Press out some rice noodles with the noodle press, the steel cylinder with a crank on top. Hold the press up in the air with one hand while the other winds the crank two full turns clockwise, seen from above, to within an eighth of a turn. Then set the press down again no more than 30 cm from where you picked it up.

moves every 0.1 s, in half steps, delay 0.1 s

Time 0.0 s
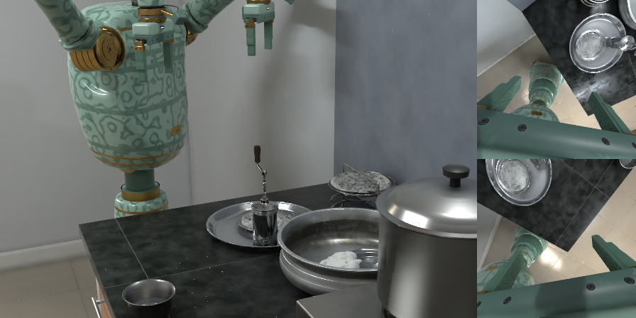C517 R448570648499600500459500409110e376504656 L511566709500600500459500409110e505517781

hold
R508516498498498494500e494520479
R519540494495498485500e485550452
R533570486492496475500
R544590480492494467500
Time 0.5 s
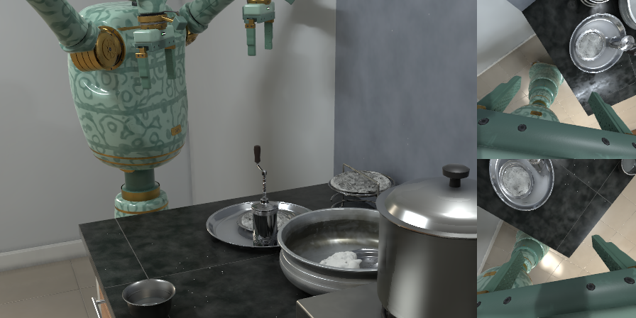C517 R450576647506600498460501408110e375508651 L511566709500600500459500409110e505517781

R552602480490494461500 L498498501
R555604481488494460500e484604440
R555600481486494460500e490610447
R555600481485494459500e495618456
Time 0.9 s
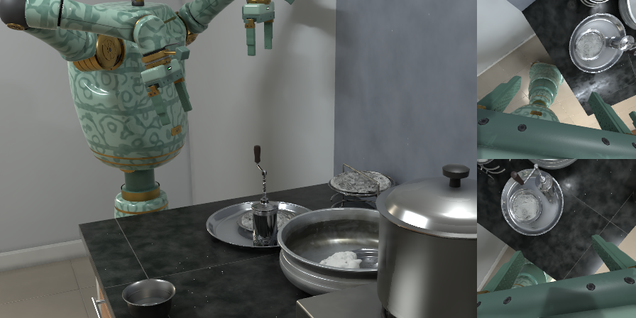C517 R462600642535593491466504406110e373532636 L511566709500600500459500409110e505517781

R557598482486496460500e499622463
R557596482486496460500e504624474
R561598481485496459500
R563594481485494459500
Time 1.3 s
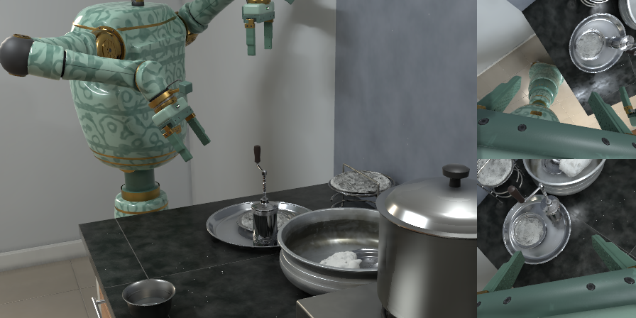C517 R474620638560578484470504405110e373558630 L511566709500600500459500409110e505517781

R563594481486494460500
R562590479484496461500
R559580482485498465500
R554564483487498471500
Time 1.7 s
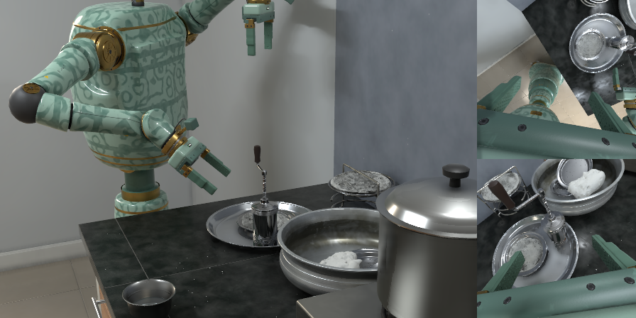C517 R487639634579557480475502403110e375587634 L511566709500600500459500409110e505517781

R536540489490500482500
R515520493
hold
hold
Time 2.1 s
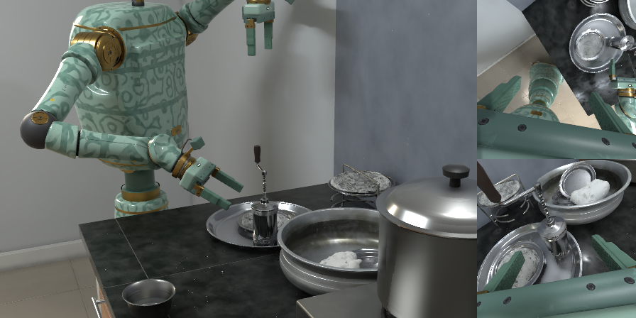C517 R492644632584550478475500403110e377598638 L511566709500600500459500409110e505517781

R502502499500500500497
R520516498
R542534495500500500494
R566548490
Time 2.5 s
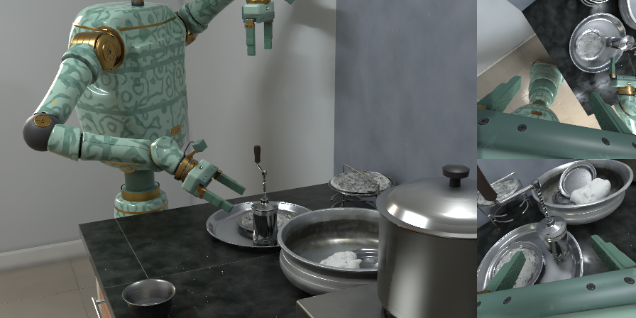C517 R495646632584550478475500403101e378599639 L511566709500600500459500409110e505517781

R580556488500500500496
R578550488
R566542490
R548530492
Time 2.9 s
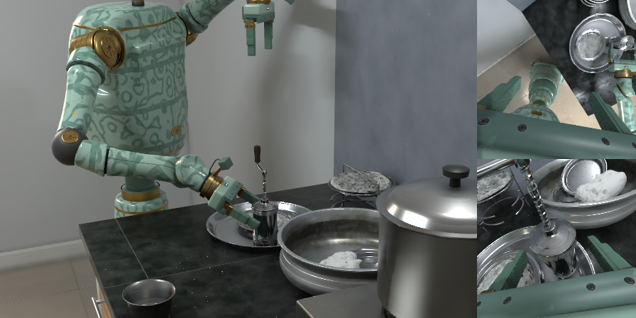C517 R511658629584550478475500403097e396611644 L511566709500600501459500409110e505517781

R531520492
R515508495
R506502498
hold
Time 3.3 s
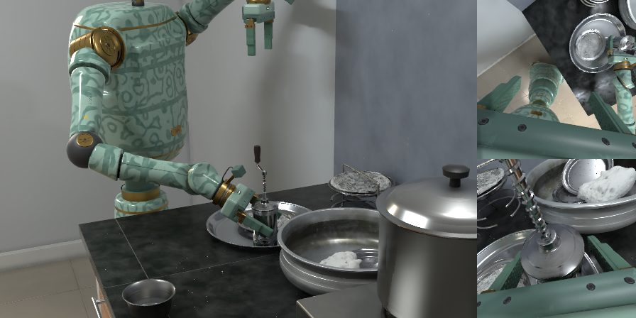C517 R516661628584550478475500403097e401613645 L511566709500600501459500409110e505517781

R498498501500500500460
R498498501500500500460
R498498501500500500460
R501500502500500500460
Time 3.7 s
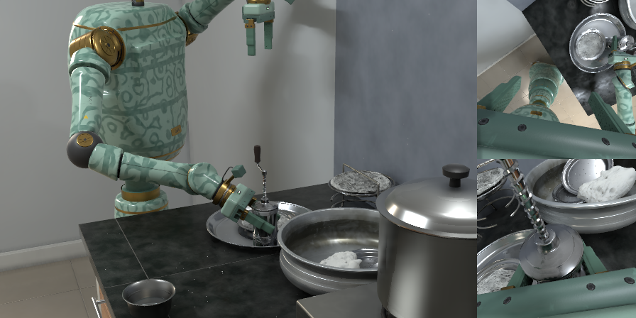C517 R516661628584550478475500403059e401613645 L511566709500600501459500409110e505517781

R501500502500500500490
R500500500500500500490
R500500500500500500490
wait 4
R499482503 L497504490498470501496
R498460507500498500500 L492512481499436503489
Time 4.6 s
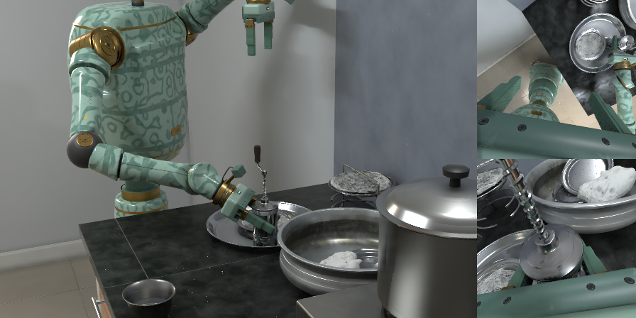C517 R516661628584550478475500403060e401613645 L511566709500600500459500409110e505517781

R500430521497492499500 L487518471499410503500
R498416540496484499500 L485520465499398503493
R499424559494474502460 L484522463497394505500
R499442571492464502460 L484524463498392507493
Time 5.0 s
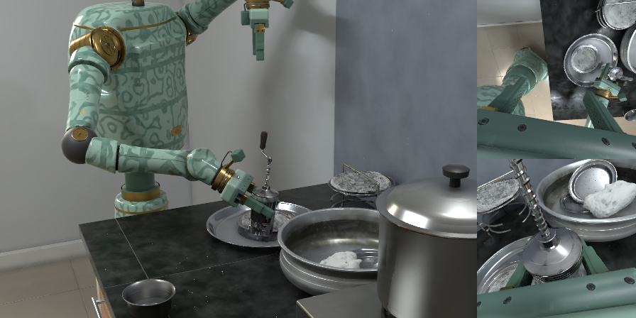C517 R516650632585550482480498402063e399607640 L509569703498600499516500401092e504520776

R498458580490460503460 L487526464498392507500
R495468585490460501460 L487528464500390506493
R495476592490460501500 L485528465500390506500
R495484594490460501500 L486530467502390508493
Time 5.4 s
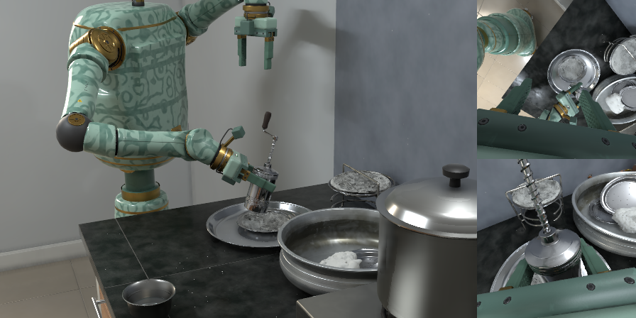C517 R515640650586551503509491401065e399597634 L506576694495600497586503450078e502526768

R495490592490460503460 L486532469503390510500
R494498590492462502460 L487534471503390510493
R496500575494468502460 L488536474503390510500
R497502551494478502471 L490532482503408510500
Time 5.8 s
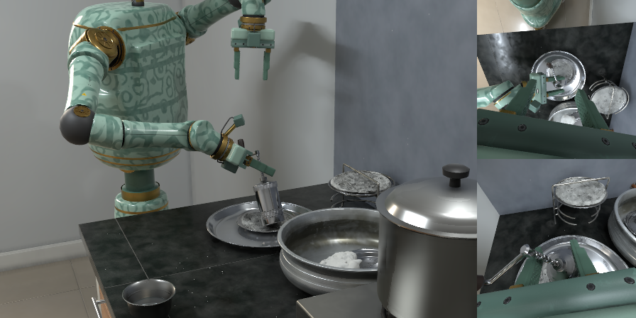C517 R514639669582553523536485408028e404593633 L503583688492600494596509526064e500532763

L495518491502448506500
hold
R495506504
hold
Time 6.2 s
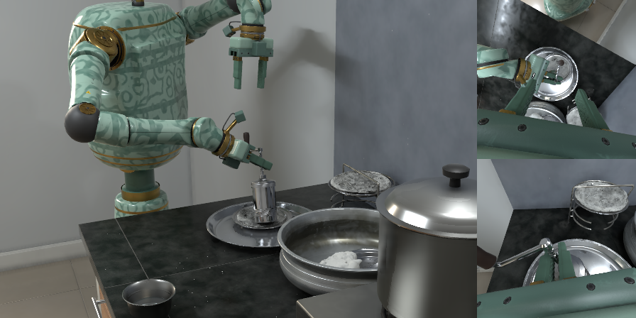C517 R514638673580553527542481411008e405593632 L502586686491599493582511556064e501533762

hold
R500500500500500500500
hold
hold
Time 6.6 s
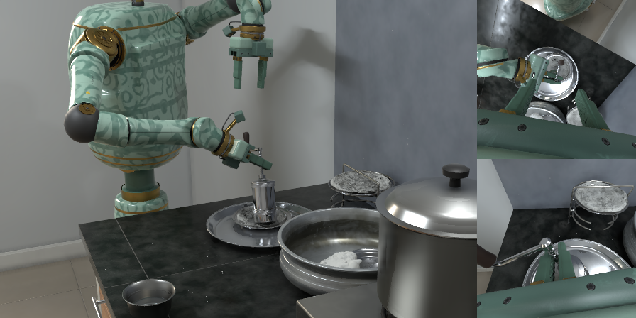C517 R514638672581553526542480411007e405593632 L502586686491599493582511555064e501533762

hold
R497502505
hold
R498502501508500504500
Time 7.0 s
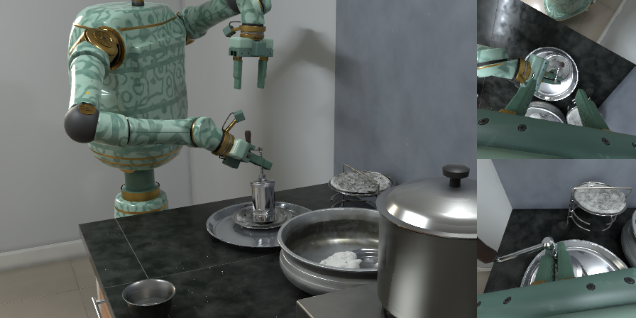C517 R514638672581553526542479412006e405593632 L502586686491599493582511555064e501533762

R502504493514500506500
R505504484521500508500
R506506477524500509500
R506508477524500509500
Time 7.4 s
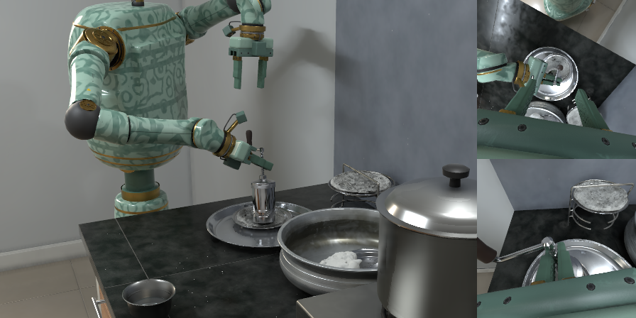C517 R515638670579553531543488410006e407588630 L502586686491599493582511555064e501533762

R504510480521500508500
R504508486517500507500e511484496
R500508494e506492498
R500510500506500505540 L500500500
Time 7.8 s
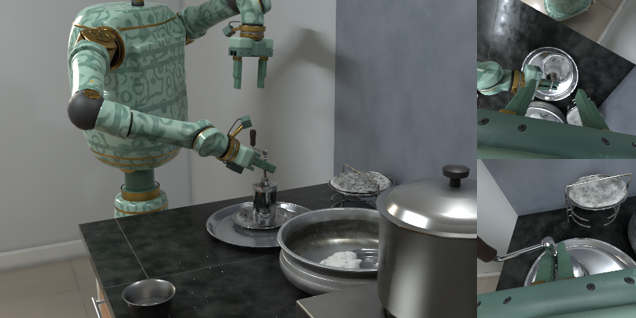C517 R517638665577551537543500410006e409583629 L502586686491599493582511555064e501533762

R497510503503502503540
R501502502503502501540
R499498503500500500540
R499498503500500500540
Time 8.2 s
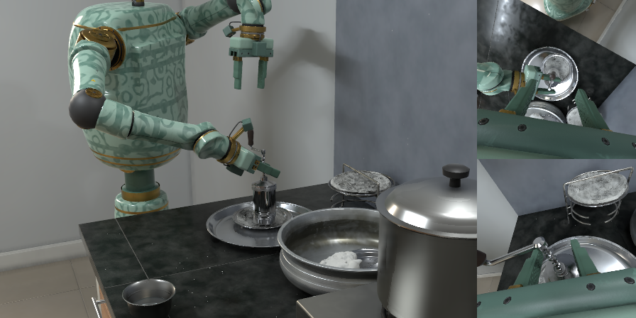C517 R517639665577552537542502409069e409584629 L502586686491599493582511555064e501533762

R500498500500500500516
hold
hold
hold
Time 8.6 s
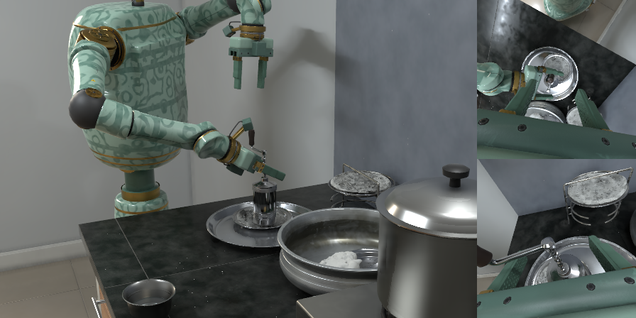C517 R517639666577552537542502409100e409584629 L502586686491599493582511555064e501533762

hold
R499520496498510501500e499510503
R498540492497518499495e490532509
R498554494497526497500
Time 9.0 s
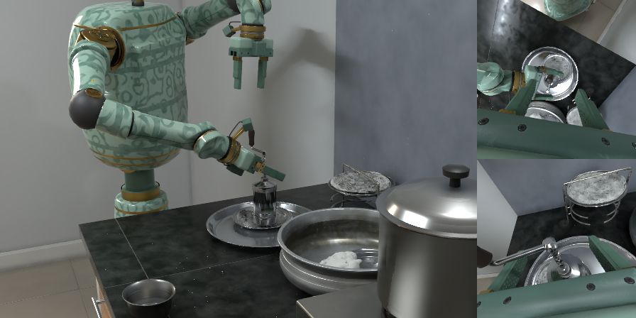C517 R517642665578552533538501408100e409586630 L502586686491599493582511555064e501533762

R501558491496530495494
R500558485496532495500
R502550485497530497500
R503542489497524497500
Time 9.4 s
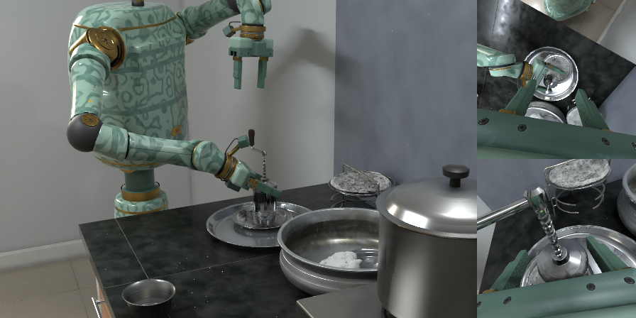C517 R517653663585551517520499402093e403606640 L502586686491599493582511555064e501533762

R502530493497518497500
R499516498497510499500
R499506498
R500500500
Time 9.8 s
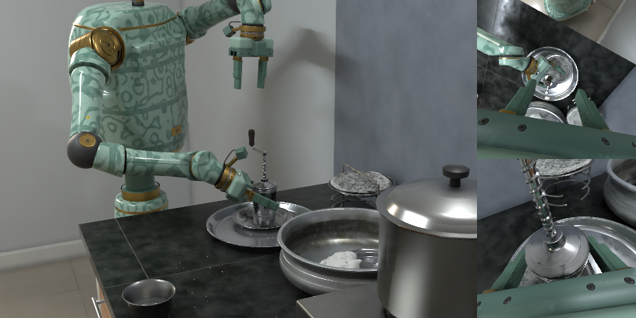C517 R517659662586550507510497401093e401613645 L502586686491599493582511555064e501533762

R500500500500500500460
R500500500500500500460
R500498500500500500460
R499500503500500500490
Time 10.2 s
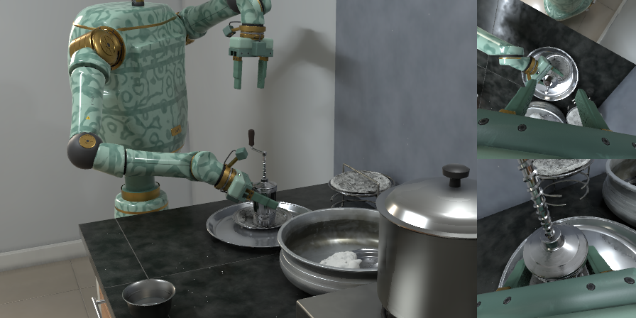C517 R517659662586550507510497401059e401613645 L502586686491599493582511555064e501533762

R499500503500500500490
R499500503500500500490
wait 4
R499482503 L498500501503492501496
R497462505498496501500 L496500501503486501500
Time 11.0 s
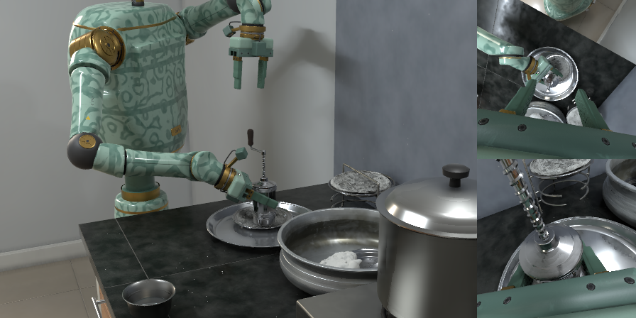C517 R517659662586550507510497401060e401613645 L502586686491599493582511556063e500533762

R498440513498484501500 L494502500503480501500
R494436523496472501500 L492502502505476503500
R489434531494466502500 L492502502505474503500
R485440540494466502500 L492502500505472503500
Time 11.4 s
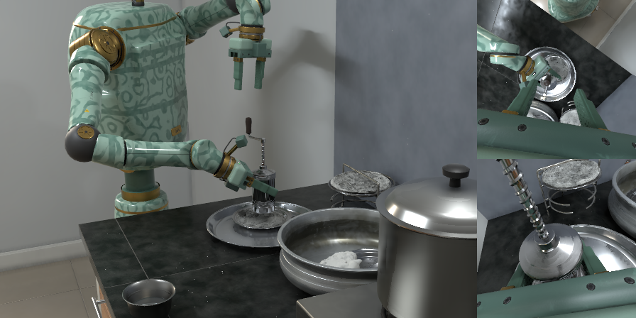C517 R516650665585551515520495402060e402605639 L501587686490599494574511566060e500533761

R480450550494466502500 L492502500505472503500
R479460555494466502500 L492502502505474503500
R481470548496472499500 L492502502505478503500
R486480538497480499500 L494500502504482501500
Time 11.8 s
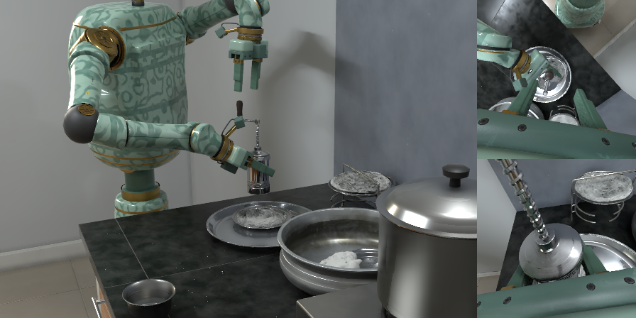C517 R512639675578553534545491411060e405590631 L500587686489599497558509581060e499534760

R493490523498488501500 L496500501503490501500
hold
R499496503
hold
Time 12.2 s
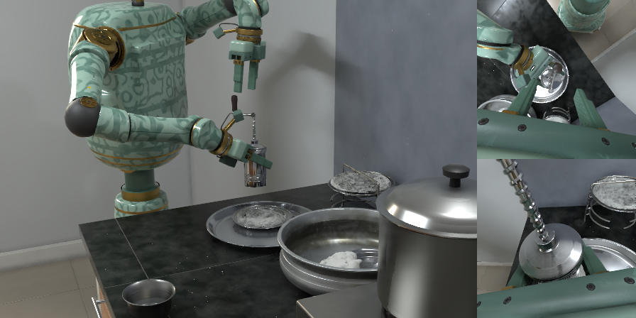C517 R511638679575554539551490414060e406589631 L499588686489599498552508585060e498534760

L498498501
hold
R498496501
hold
R499496503
hold
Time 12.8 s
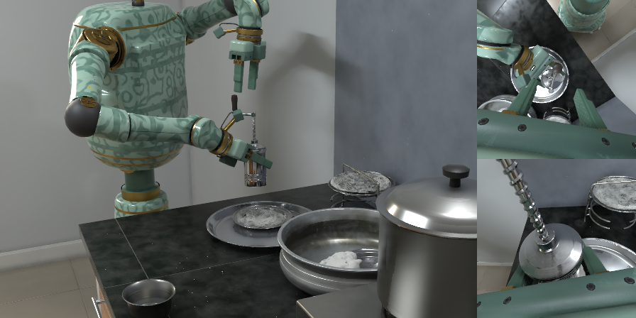C517 R511638679575554539551490414060e406589631 L499588686489599498553508585060e498534759

hold
R498496501
L498510501500500500492
L495532497
L492556496500500500479
L491572492
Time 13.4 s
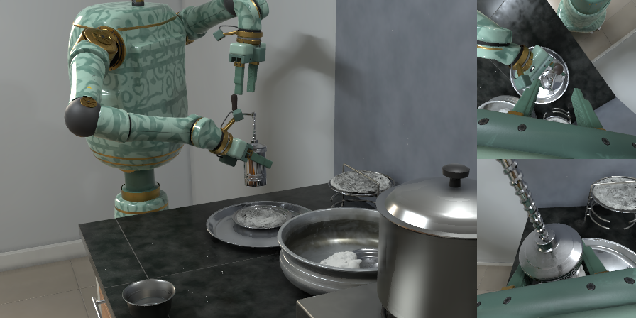C517 R511637679575554539551490414060e406589631 L499592685489599498553508585039e499537759

L492572494500500500494
L492558496
L496536499
hold
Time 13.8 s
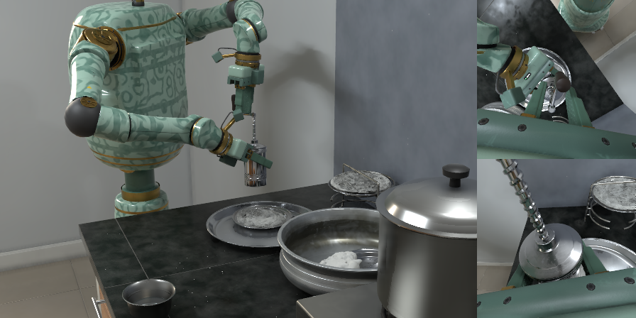C517 R511638679575554539551490414060e406589631 L497605684488599498552508585032e500544757

hold
hold
L498498501500500500468
hold
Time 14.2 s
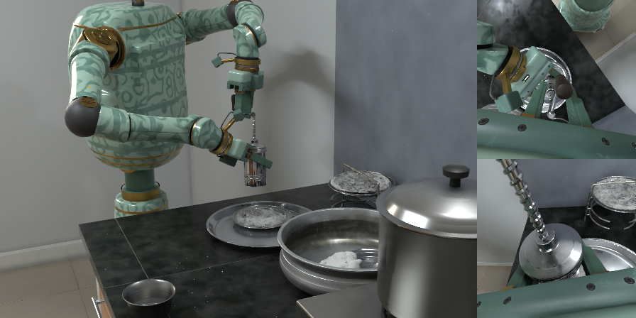C517 R511637679575554539551490414060e406589631 L497606684489599498553508585032e501544758

hold
hold
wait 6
L497498503
hold
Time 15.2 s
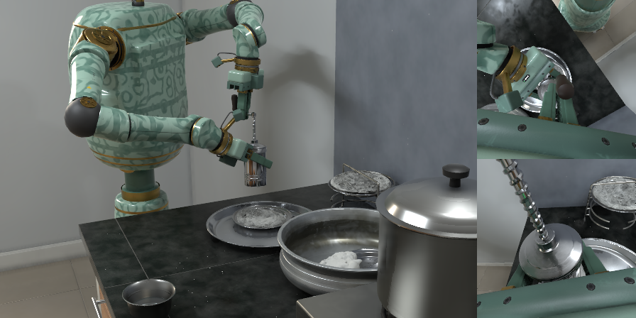C517 R511637679575554538550490414060e406589631 L497606684489599498552508585005e500544757

hold
L499498503
hold
L499498504500508500500
L506500513501544496500
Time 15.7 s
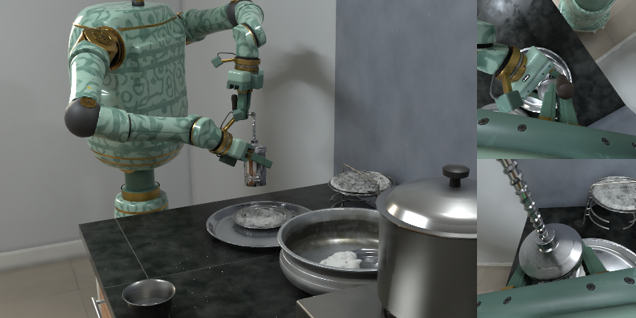C517 R511637679576554537550489414060e406589631 L497606684489599498553508584005e501544758

L515500521501584491500
L521500521503608489500
L524500518503614489500
L527498513502614487500
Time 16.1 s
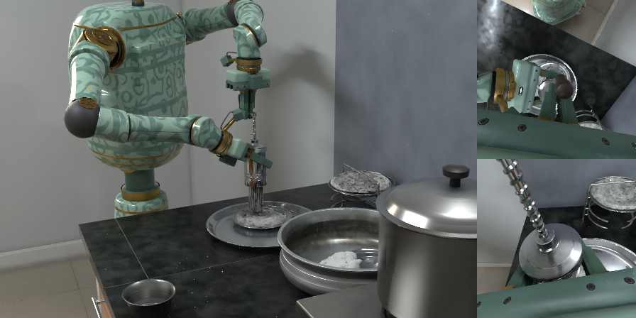C517 R511637679576554537549490414060e405589631 L501607687496600503594503534006e500543758

L529498506502614487500
L529496499504616486500
L529496493502614487500
L526496488502612487500
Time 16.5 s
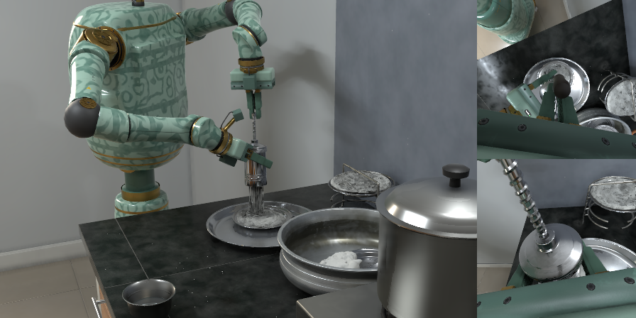C517 R511637679576553537549490413060e405589631 L507607687507600503591495458007e499541757

L524496482502614487500
L518494478502614487500
L511494476501612489500
L506494473501612489500
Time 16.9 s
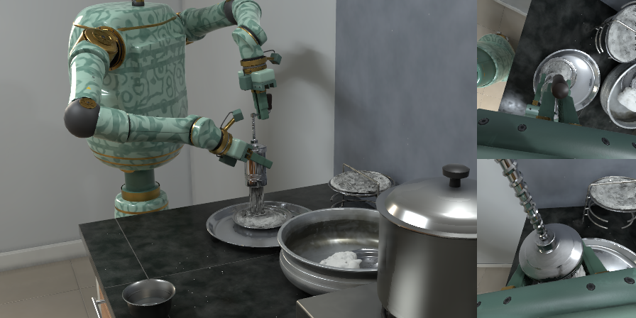C517 R511637678576553537549490413060e405589631 L511607683515599497543491410008e499541757

L501496470501612489500
L493496471501614489500
L488498474501608489500
L489498485500570494500
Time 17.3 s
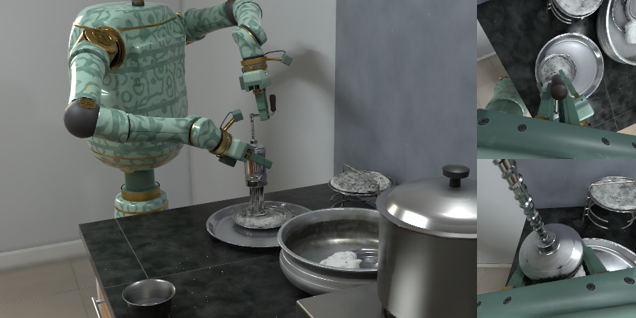C517 R511638678576553537549489414060e405589631 L511606676515598484459491409010e500542757

hold
hold
hold
L497500503505532494500
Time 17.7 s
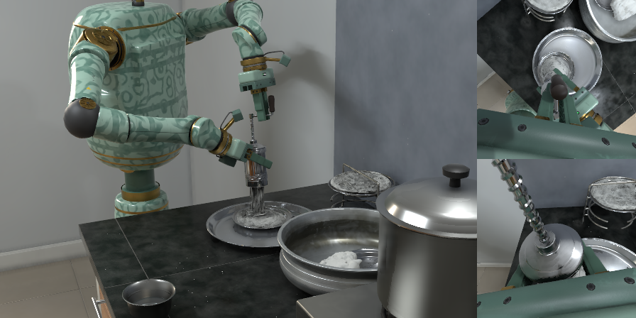C517 R511638679576553537549489414060e405590631 L511606675514597482449491414010e500542757

L497500503510556491500
L497500503508546493500
L497500503503522497540
L497500505501508497540
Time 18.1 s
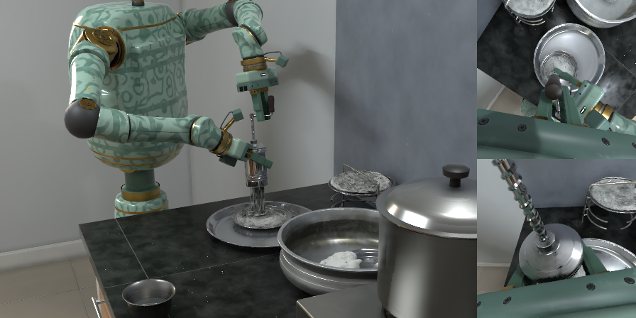C517 R511638679576554536549488414060e405590631 L511606675513597482429497430013e499543757

L499498504502504499540
L499498503500502500519
L498498501500500500500
hold
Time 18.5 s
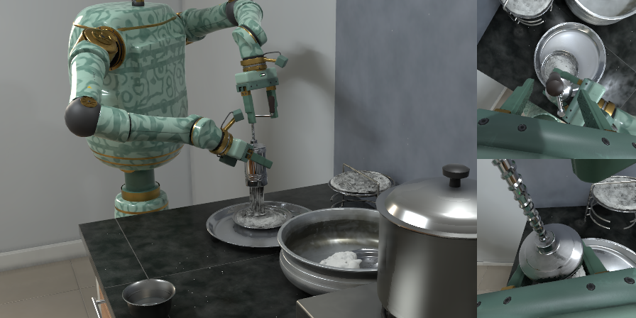C517 R511638679575554539551491414060e406589631 L511606676513597482427497431072e500542757

L499498503498492501524
L499500503492452509500
L498500501486408517500
L498500501484384522500
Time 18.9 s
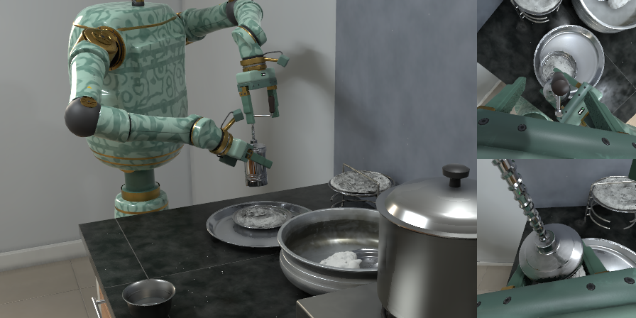C517 R511637679575554539551491414060e406589631 L511606676514597482454490412096e500542757

L498498501482378522500
L499498503482380522500
L499498503482378522500
L501498502482378522500
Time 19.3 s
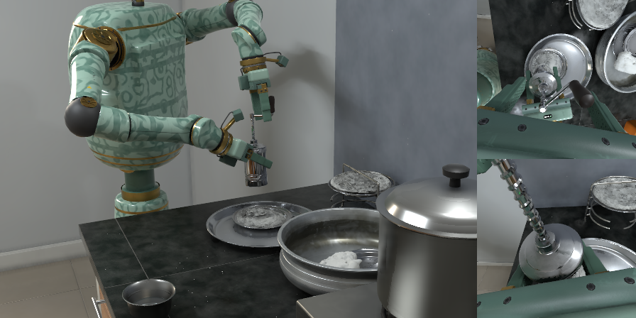C517 R511637679575554539551491414060e406589631 L511606676514597482539478411096e500543757

L498500501482378522500
L498500501482378522500
L499498503482378522460
L499498503482380522460
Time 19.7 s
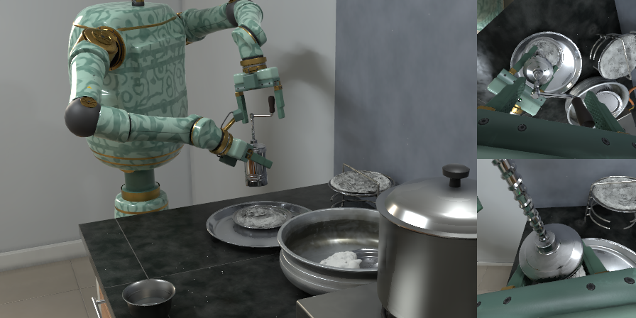C517 R511638679575554539551491414060e406589631 L511606676514598483592481467096e500543757

L498500501480378523460
L500500500481378520460
L500498500483386520460
L498498501490428514472
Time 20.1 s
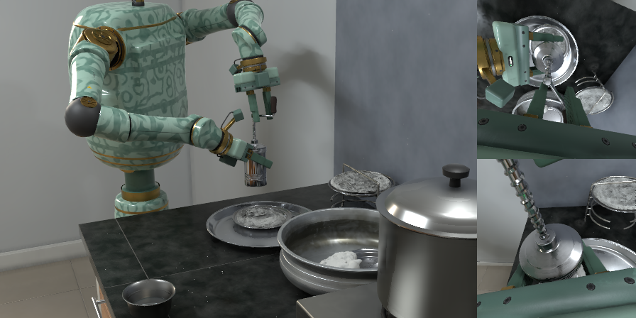C517 R511637679575554538551491414060e406589631 L511606676514597482586497551020e500544758

L499498503495472506500
hold
L498498501499510498500
L491498492501546496500
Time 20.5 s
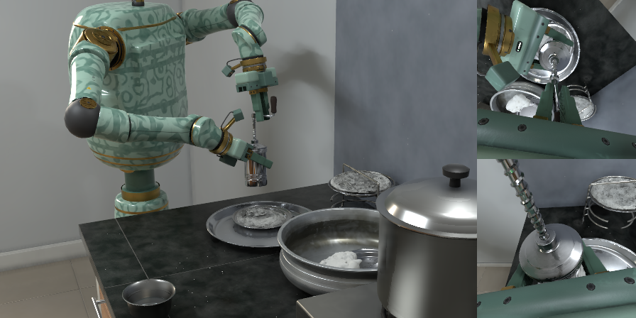C517 R511637679576554537549490414060e406589631 L511606676513597482572503569012e501544758

L483498484501588491500
L474498485503610489500
L471498488502614487500
L469498493501612489500
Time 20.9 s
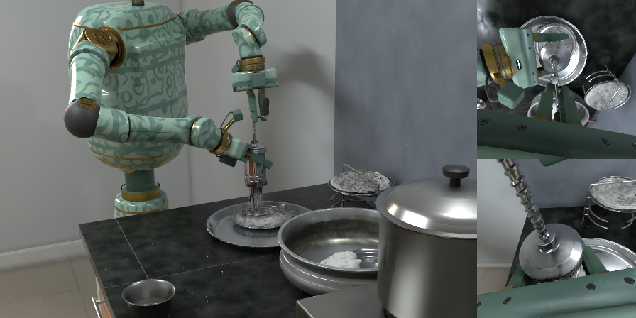C517 R511637679576553537549490414060e405589631 L507606672506597476599496509011e501545758

L466500498501612489500
L468500506503612489500
L468502512503612489500
L472502517503612489500
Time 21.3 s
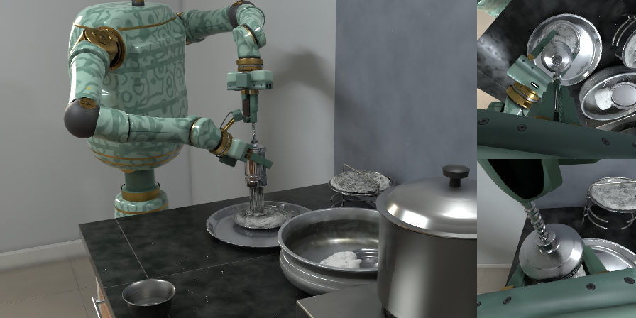C517 R511637678576553537549490414060e405589631 L501606673495597477577489437008e502546758

L475502520503614489500
L479502525503612489500
L482502529501612489500
L489502531501612489500
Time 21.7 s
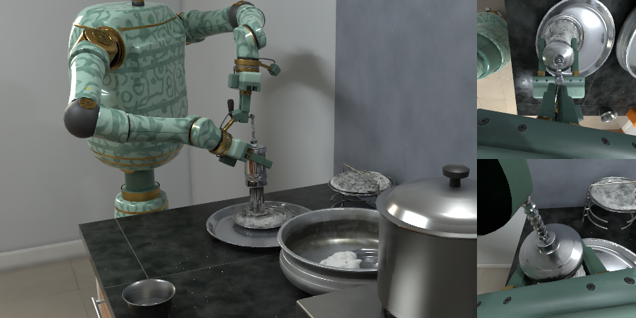C517 R511637678576553537549490414060e405589631 L496607677487598485509486401005e502547758

L495502531503612489500
L499502532503614489500
L503500530503606489500
L503500522502570493500
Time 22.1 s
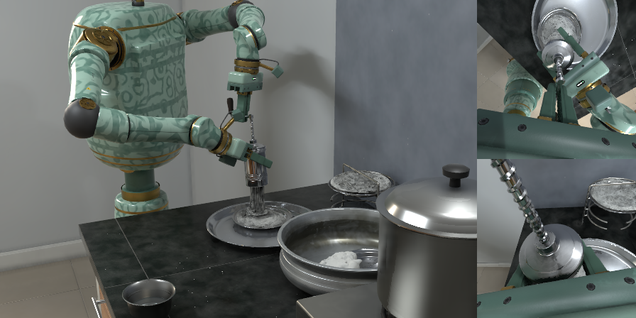C517 R511637679576553536549488414060e405590631 L497607683488599495437488424005e501545758

R497498505505496503500
hold
hold
L497500505503502501540
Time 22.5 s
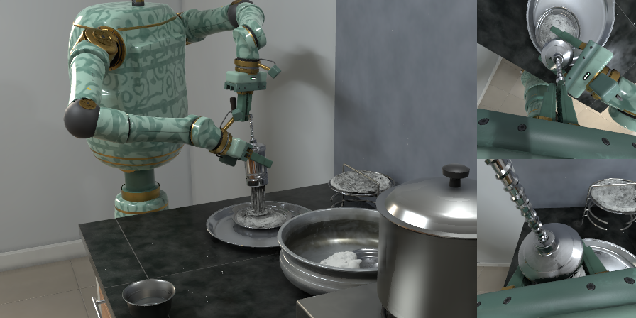C517 R511637679576553536550488414060e405590631 L497608684489599496428489431005e501545758

L497498505503502501540
R497498505 L499498504502502499540
L499498503500502500529
hold
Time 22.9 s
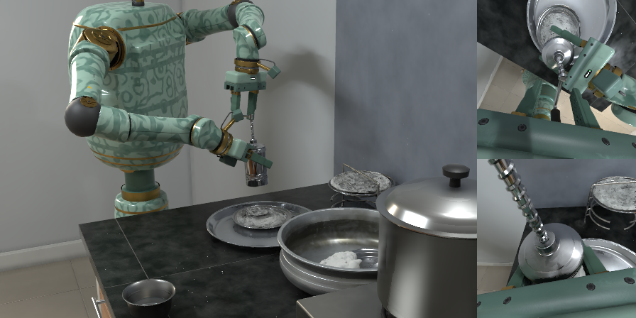C517 R511638679575553539551490414059e406589631 L497607684488599498427490432073e501545758

L500500500500500500500
L500500500502490499524
L498498501506450500500
L499498503511406503500
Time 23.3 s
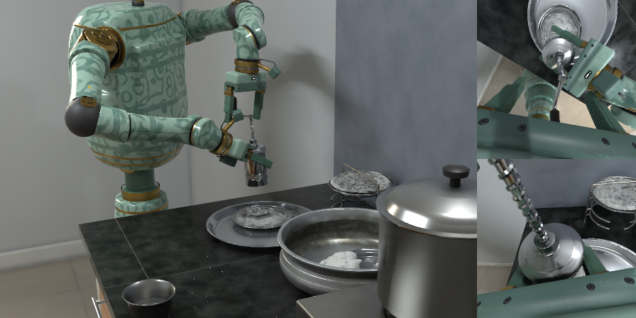C517 R511638679575553539551490414059e406589631 L497608684488599498432490427096e501545758

L499498503511382503500
L499500503511378503500
L498498501514378504500
L500498500514376504500
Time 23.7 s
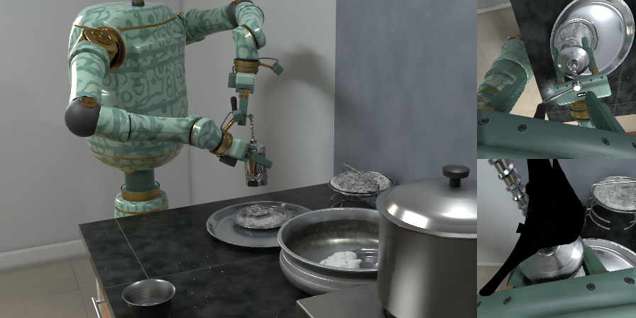C517 R511637679575553539551490414059e406589631 L497608684488599498508498400096e501545758

L500498500513376502500
L499500503513378502500
L499498503514376504500
L498498501512376505460
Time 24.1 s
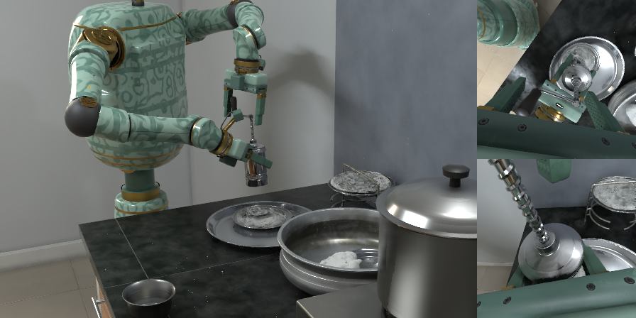C517 R511638679575553539551490414059e406589631 L497608684488599498582509444096e501544757

L500498500513376502460
L500500500513376502460
L501500502513376502468
L499500503512386505460
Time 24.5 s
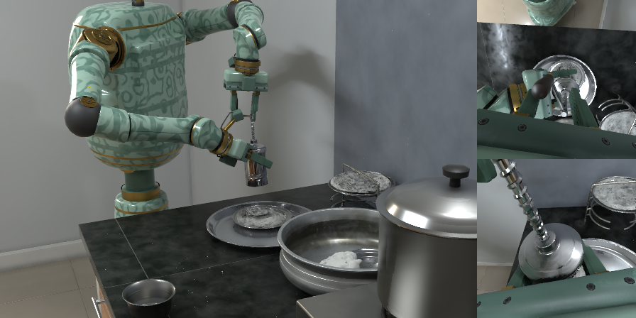C517 R511638679575553539551490414059e406589631 L497608684488599497595512530029e500544757

L499498503507426502476
hold
R495498506503496501500 L498498501502498499500
L501498502500510500500
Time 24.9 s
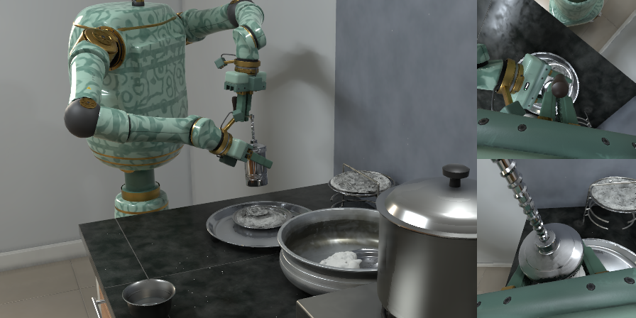C517 R511637679576553538550490414059e405589631 L497608684488599497572510569005e501544758

L507500510500546494500
L517500520501586489500
L524500522502608487500
L526500517504612486500
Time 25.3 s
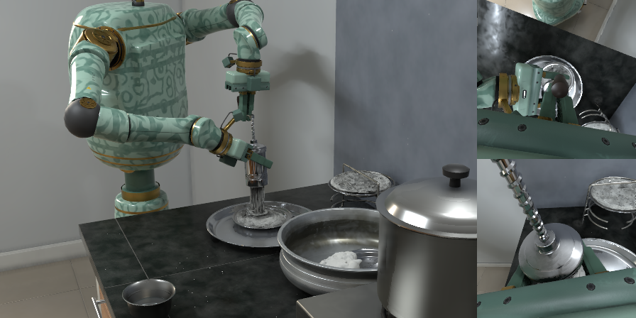C517 R511637679576553537550489414059e405589631 L500608687493600502596506528006e500543757

L528500510504612484500
L530498503502614485500
L530496497502614487500
L529496491502614487500
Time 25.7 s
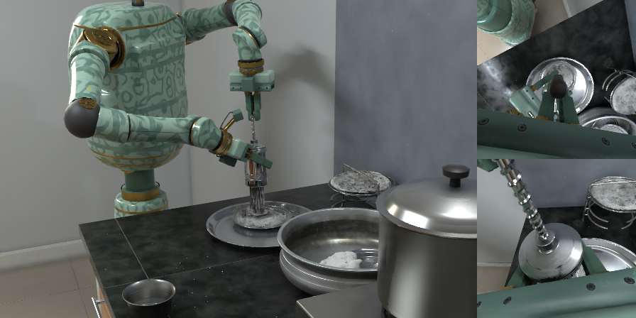C517 R511637679576554537550490414059e405589631 L507608687506600504588497453008e499542757

L526496484500614485500
L523496478500616485500
L515496474500614487500
L508496470500616487500
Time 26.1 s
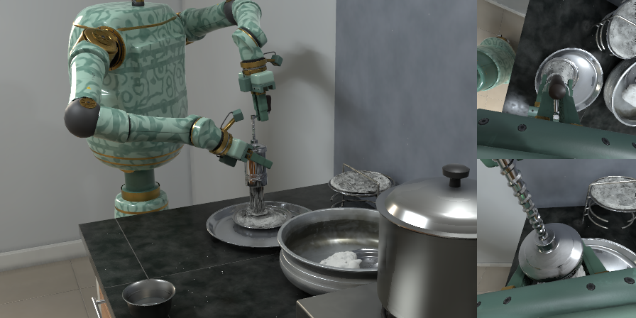C517 R511638678576553537550490414059e405589631 L512608683515599495529491405010e499542757

L499496469500616487500
L492496469501616489500
L485498471501614489500
L482498474501606491500
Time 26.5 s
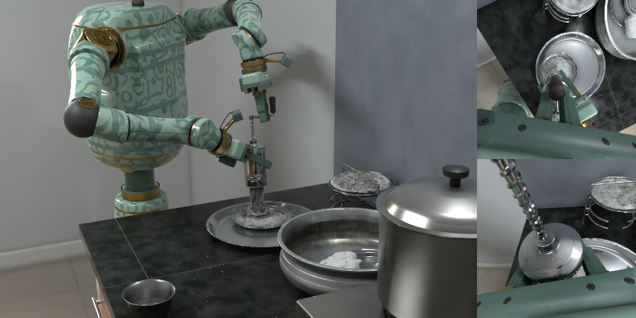C517 R511638679576553538550490414060e405589631 L511607676515597483453492412011e499543757

L483500484500572494500
L488500495499534498540
L492500500501512502540
L497500503501504502540
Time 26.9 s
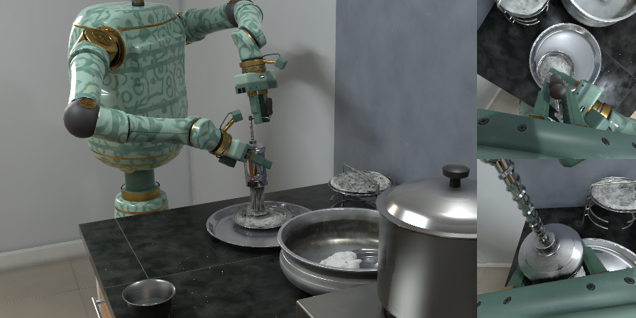C517 R511638679575553538550490414060e405589631 L509607674512597479428494431034e500543757

L499500503500502500523
hold
L498498501
L498498501499492503524
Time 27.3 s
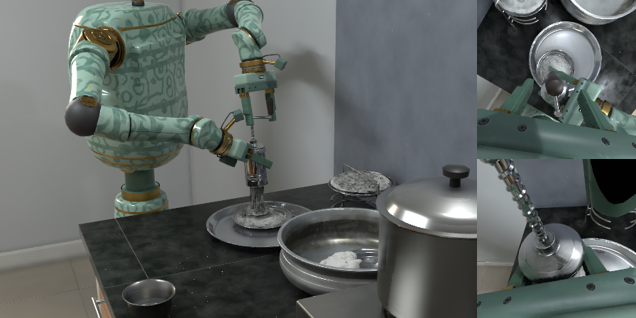C517 R511638679575553539551491415060e406588631 L509607674511597479427494432073e500543757

L498498501495452510500
L500498500489408520500
L498498501485382526500
L499500503485380526500
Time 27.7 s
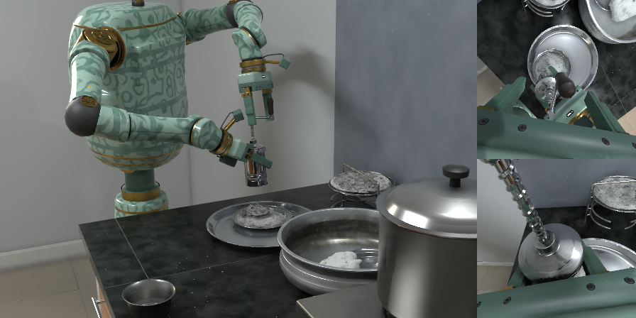C517 R511638679575553539551491415060e406588631 L510607674511597479464485408097e500544757

L499500503485380526500
L499498503485378528500
L498498501485380528500
L500498500485378526500
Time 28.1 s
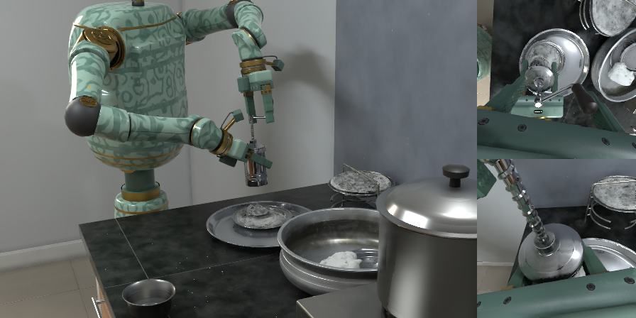C517 R511638679575553539551491415060e406588631 L509607674511597480559477422097e500544757

L498500501485378526500
L499498503485378526460
L499498503485378526460
L498498501485378526460
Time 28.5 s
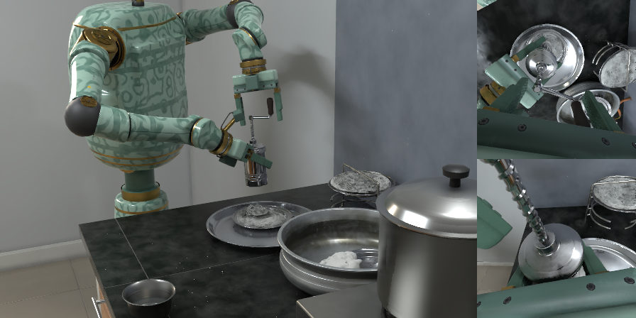C517 R511637679575553539551490415060e406589631 L510607674511597479599489500065e500544757

L498500501485382526490e507512502
R499496503500500500500 L499500503486388523460
L501500502490426516460
L500498500495472506460
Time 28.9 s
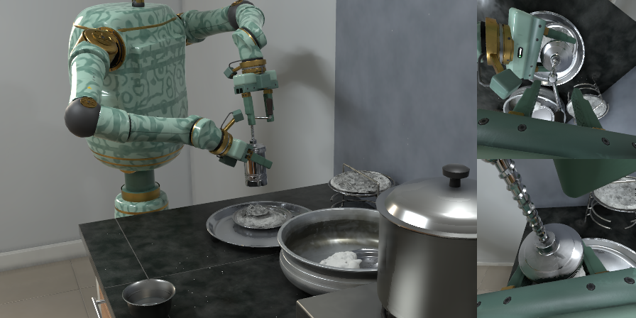C517 R511638679575553539551491414060e406589631 L509607674511597479574506567020e501546758

L498498501500496500481
hold
hold
L497500503500510500500
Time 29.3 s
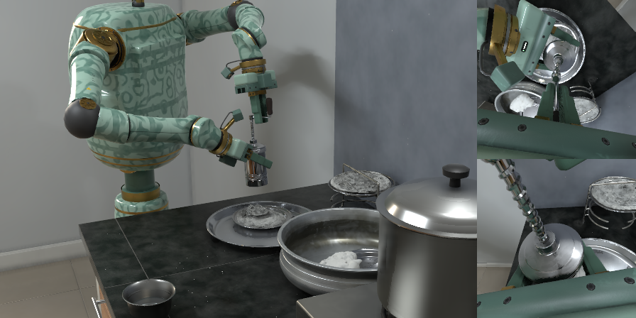C517 R511638679576553537550490414060e405590631 L509607674511597479572507569010e501546757

L489498497501548496500
R497496505 L476498491501590491500
L468500491503612489500
L465500496503616489500
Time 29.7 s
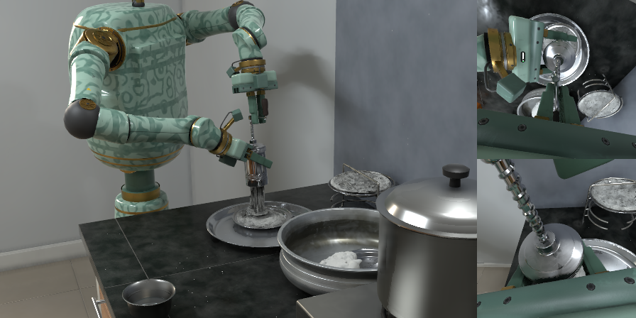C517 R511637679577553537549488414060e405590631 L506607672505597475596502528010e501547758

L464502505503618489500
L466502511503618489500
L467502516502618487500
L470502520502616487500
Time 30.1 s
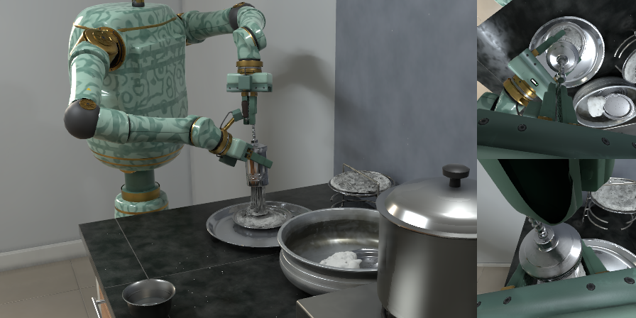C517 R511637679576553537549488414060e405590631 L501607672495597476591495459005e502548758

L475502527503616489500
L480502529503618489500
L485502532503616489500
L490502535503614489500
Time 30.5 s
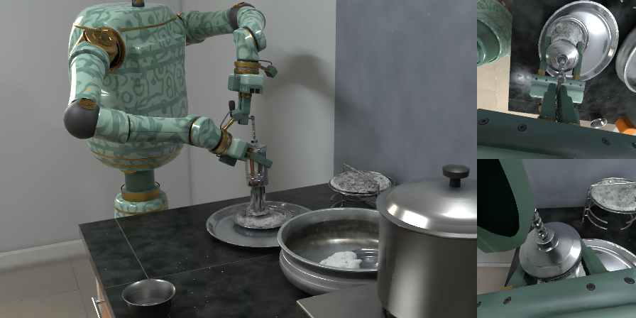C517 R511637679576553537549488414060e405590631 L497608677487598485533489406005e502548758

L497502537503616489500
R497498503 L505500536505616488500
L510500532504614486500
L513500527505610488500
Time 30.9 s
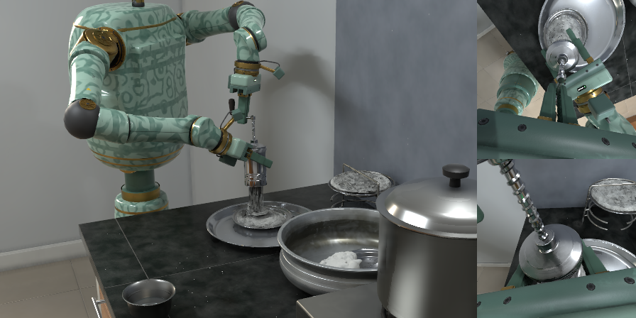C517 R511637679576553537549488414060e405590631 L497609684489599497446491416005e501546758

L508500519504572492500
hold
L498498507
hold
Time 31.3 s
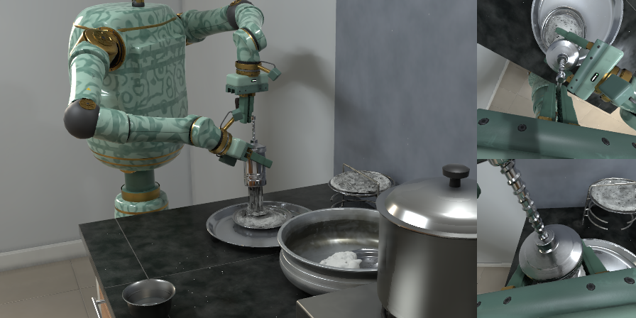C517 R511637679576553537550489414060e405590631 L499609686492600501424494435005e501545757

L497498505500506500531
hold
hold
hold
L499494503502500499520
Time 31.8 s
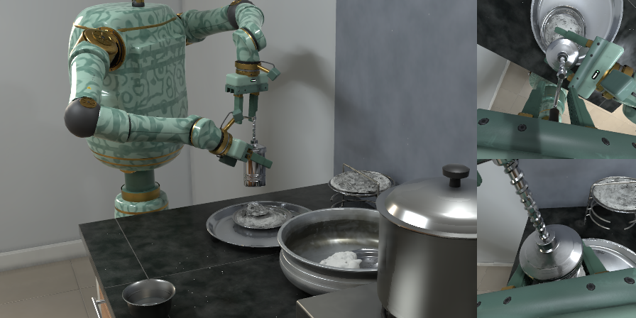C517 R511637679575553539551491414059e406589631 L499609686492600501423494437036e501545758

L499468504
R499496498500502500500 L499438509500496500509
R500496481500510500500 L495420525500486500500
R503496457502518499500 L491420538503474501505
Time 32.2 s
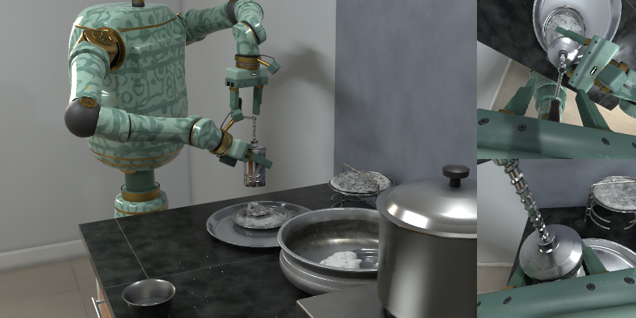C517 R511637678576553538550491414059e405589631 L499601687492600501424495435065e501538760

R505496436504528499500 L487438546503474501500
R509496420506536498500 L484458545503478501500
R509500414506538498500 L488480529502488499500
R508502412506540498500
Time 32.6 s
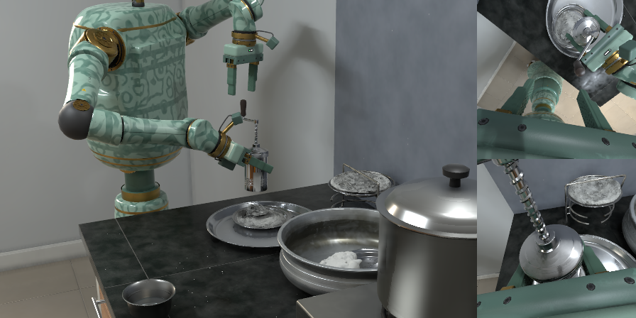C517 R512637667581552526534493406059e401591631 L497590695492600501435495424070e504531767

R508506410504540499500
R506510410504540499500
R507514414506538498500
R506520417506538498500
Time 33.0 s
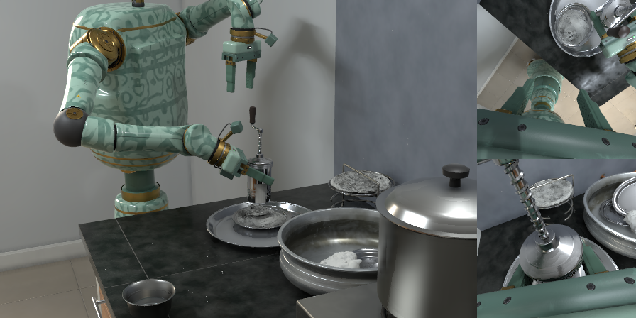C517 R514639648586551504507496400059e398596633 L496589696492600501437496423070e504530768

R506532423504540499500
R502542432504538499500
R500550452504526499500
R500548473502512499500
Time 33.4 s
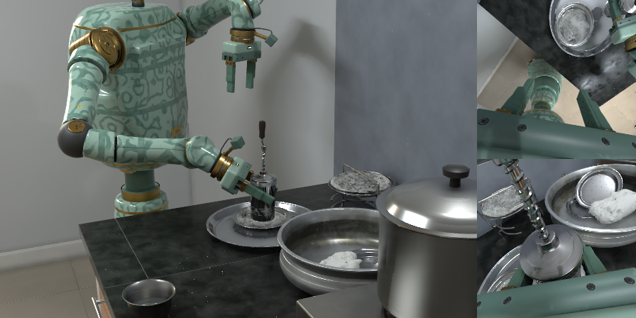C517 R516646632585551483480499402059e399605638 L496589696492600502436496423070e504531768

R499532490
hold
hold
hold
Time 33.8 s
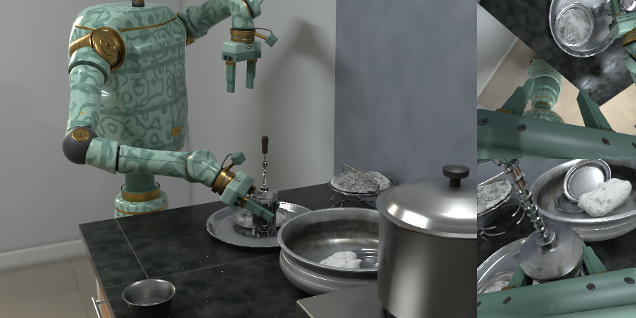C517 R516653628584550478475500403059e400609641 L496589696492600502436496423070e504531768

R501512502499500498500
R501528502499500496500
R501532502499500496500
R500524500497500497500
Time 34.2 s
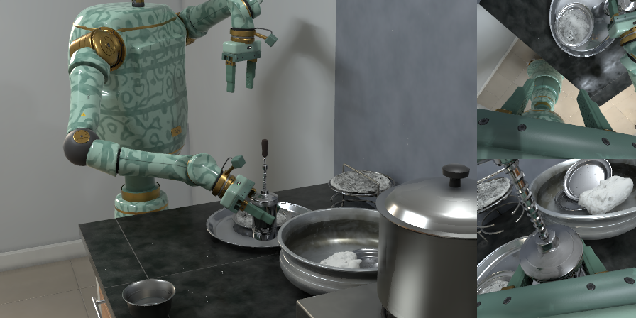C517 R516657628584549478475500403059e400612644 L496589696492600502436496423070e504531768

R498516501
R499510503
R498502501
hold
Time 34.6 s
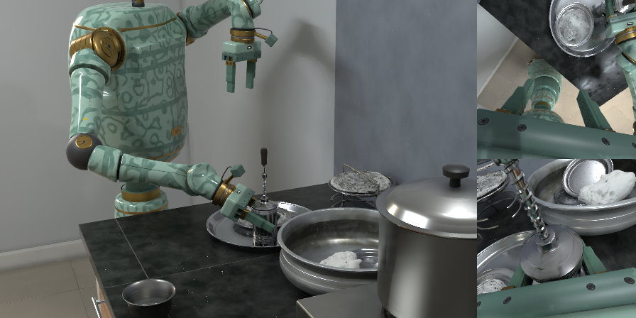C517 R516661628585548478475499403059e401614646 L496589696492600502436496423070e504531768

hold
R499500503500500500517
hold
hold
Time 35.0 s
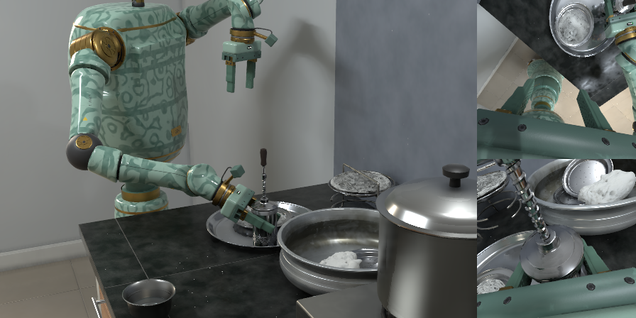C517 R516661628585547478475499403076e400614646 L496589696492600502436496423070e504531768

hold
R490494503500500500517
R473484506
R449472512500500500506
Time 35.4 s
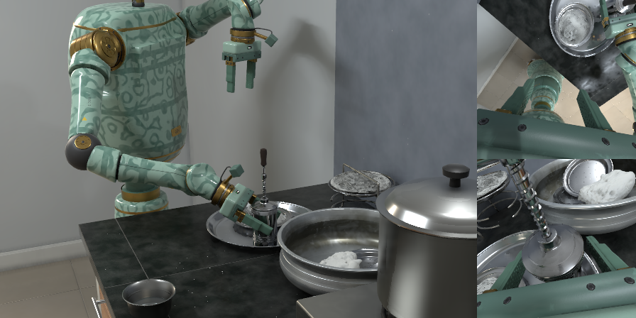C517 R514659629585548478475499403093e398614645 L496589696492600502436496423070e504531768

R430462517
R420456520500500500506
R417454522e419456487
R420456520500500500505e424452490
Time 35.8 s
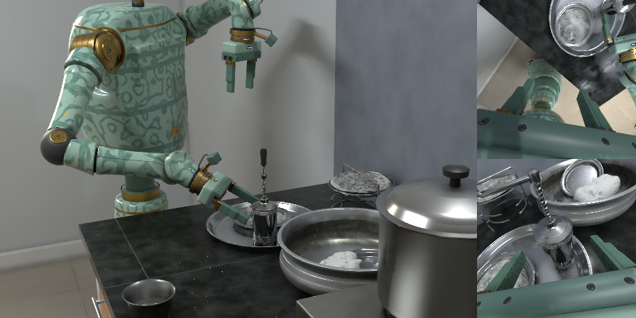C517 R500652632585548478475499403105e386610643 L496589696492600502436496423070e504531768

R426460519e431452492
R446472515e451464496
R475486506e477482499
Re494496500
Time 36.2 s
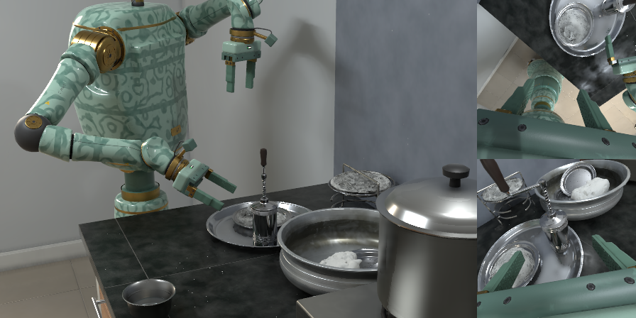C517 R487645636585548478475500403110e372600642 L496589696492600501436496423070e504530768

hold
hold
R501498502
hold
hold
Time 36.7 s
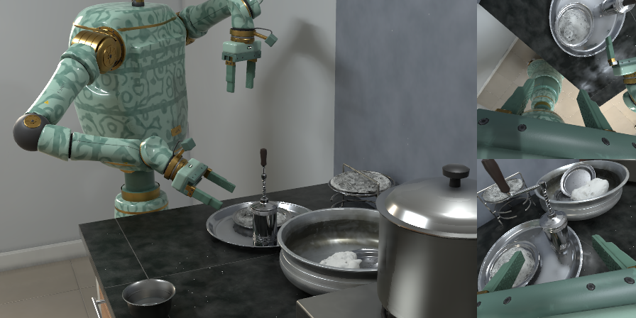C517 R487645636585548478475500403110e371600642 L496589696492600502436496423070e504530768

hold
hold
hold
hold
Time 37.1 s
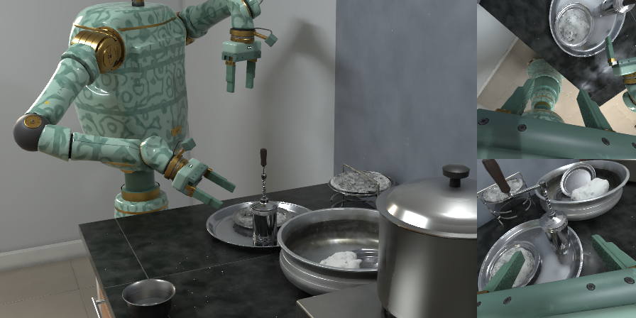C517 R487645636585548478475500403110e371600642 L496589696492600502436496423070e504530768

hold
hold
hold
hold
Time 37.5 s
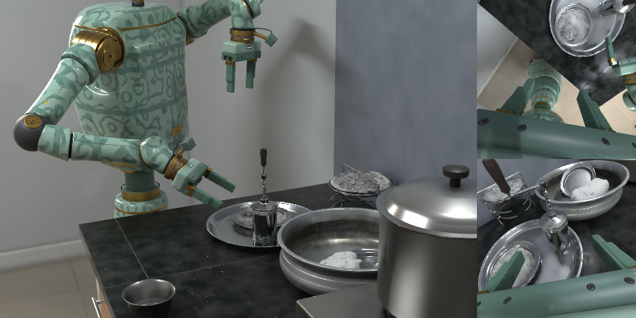C517 R487645636585548478475500403110e371600642 L496589696492600502436496423070e504530768

done
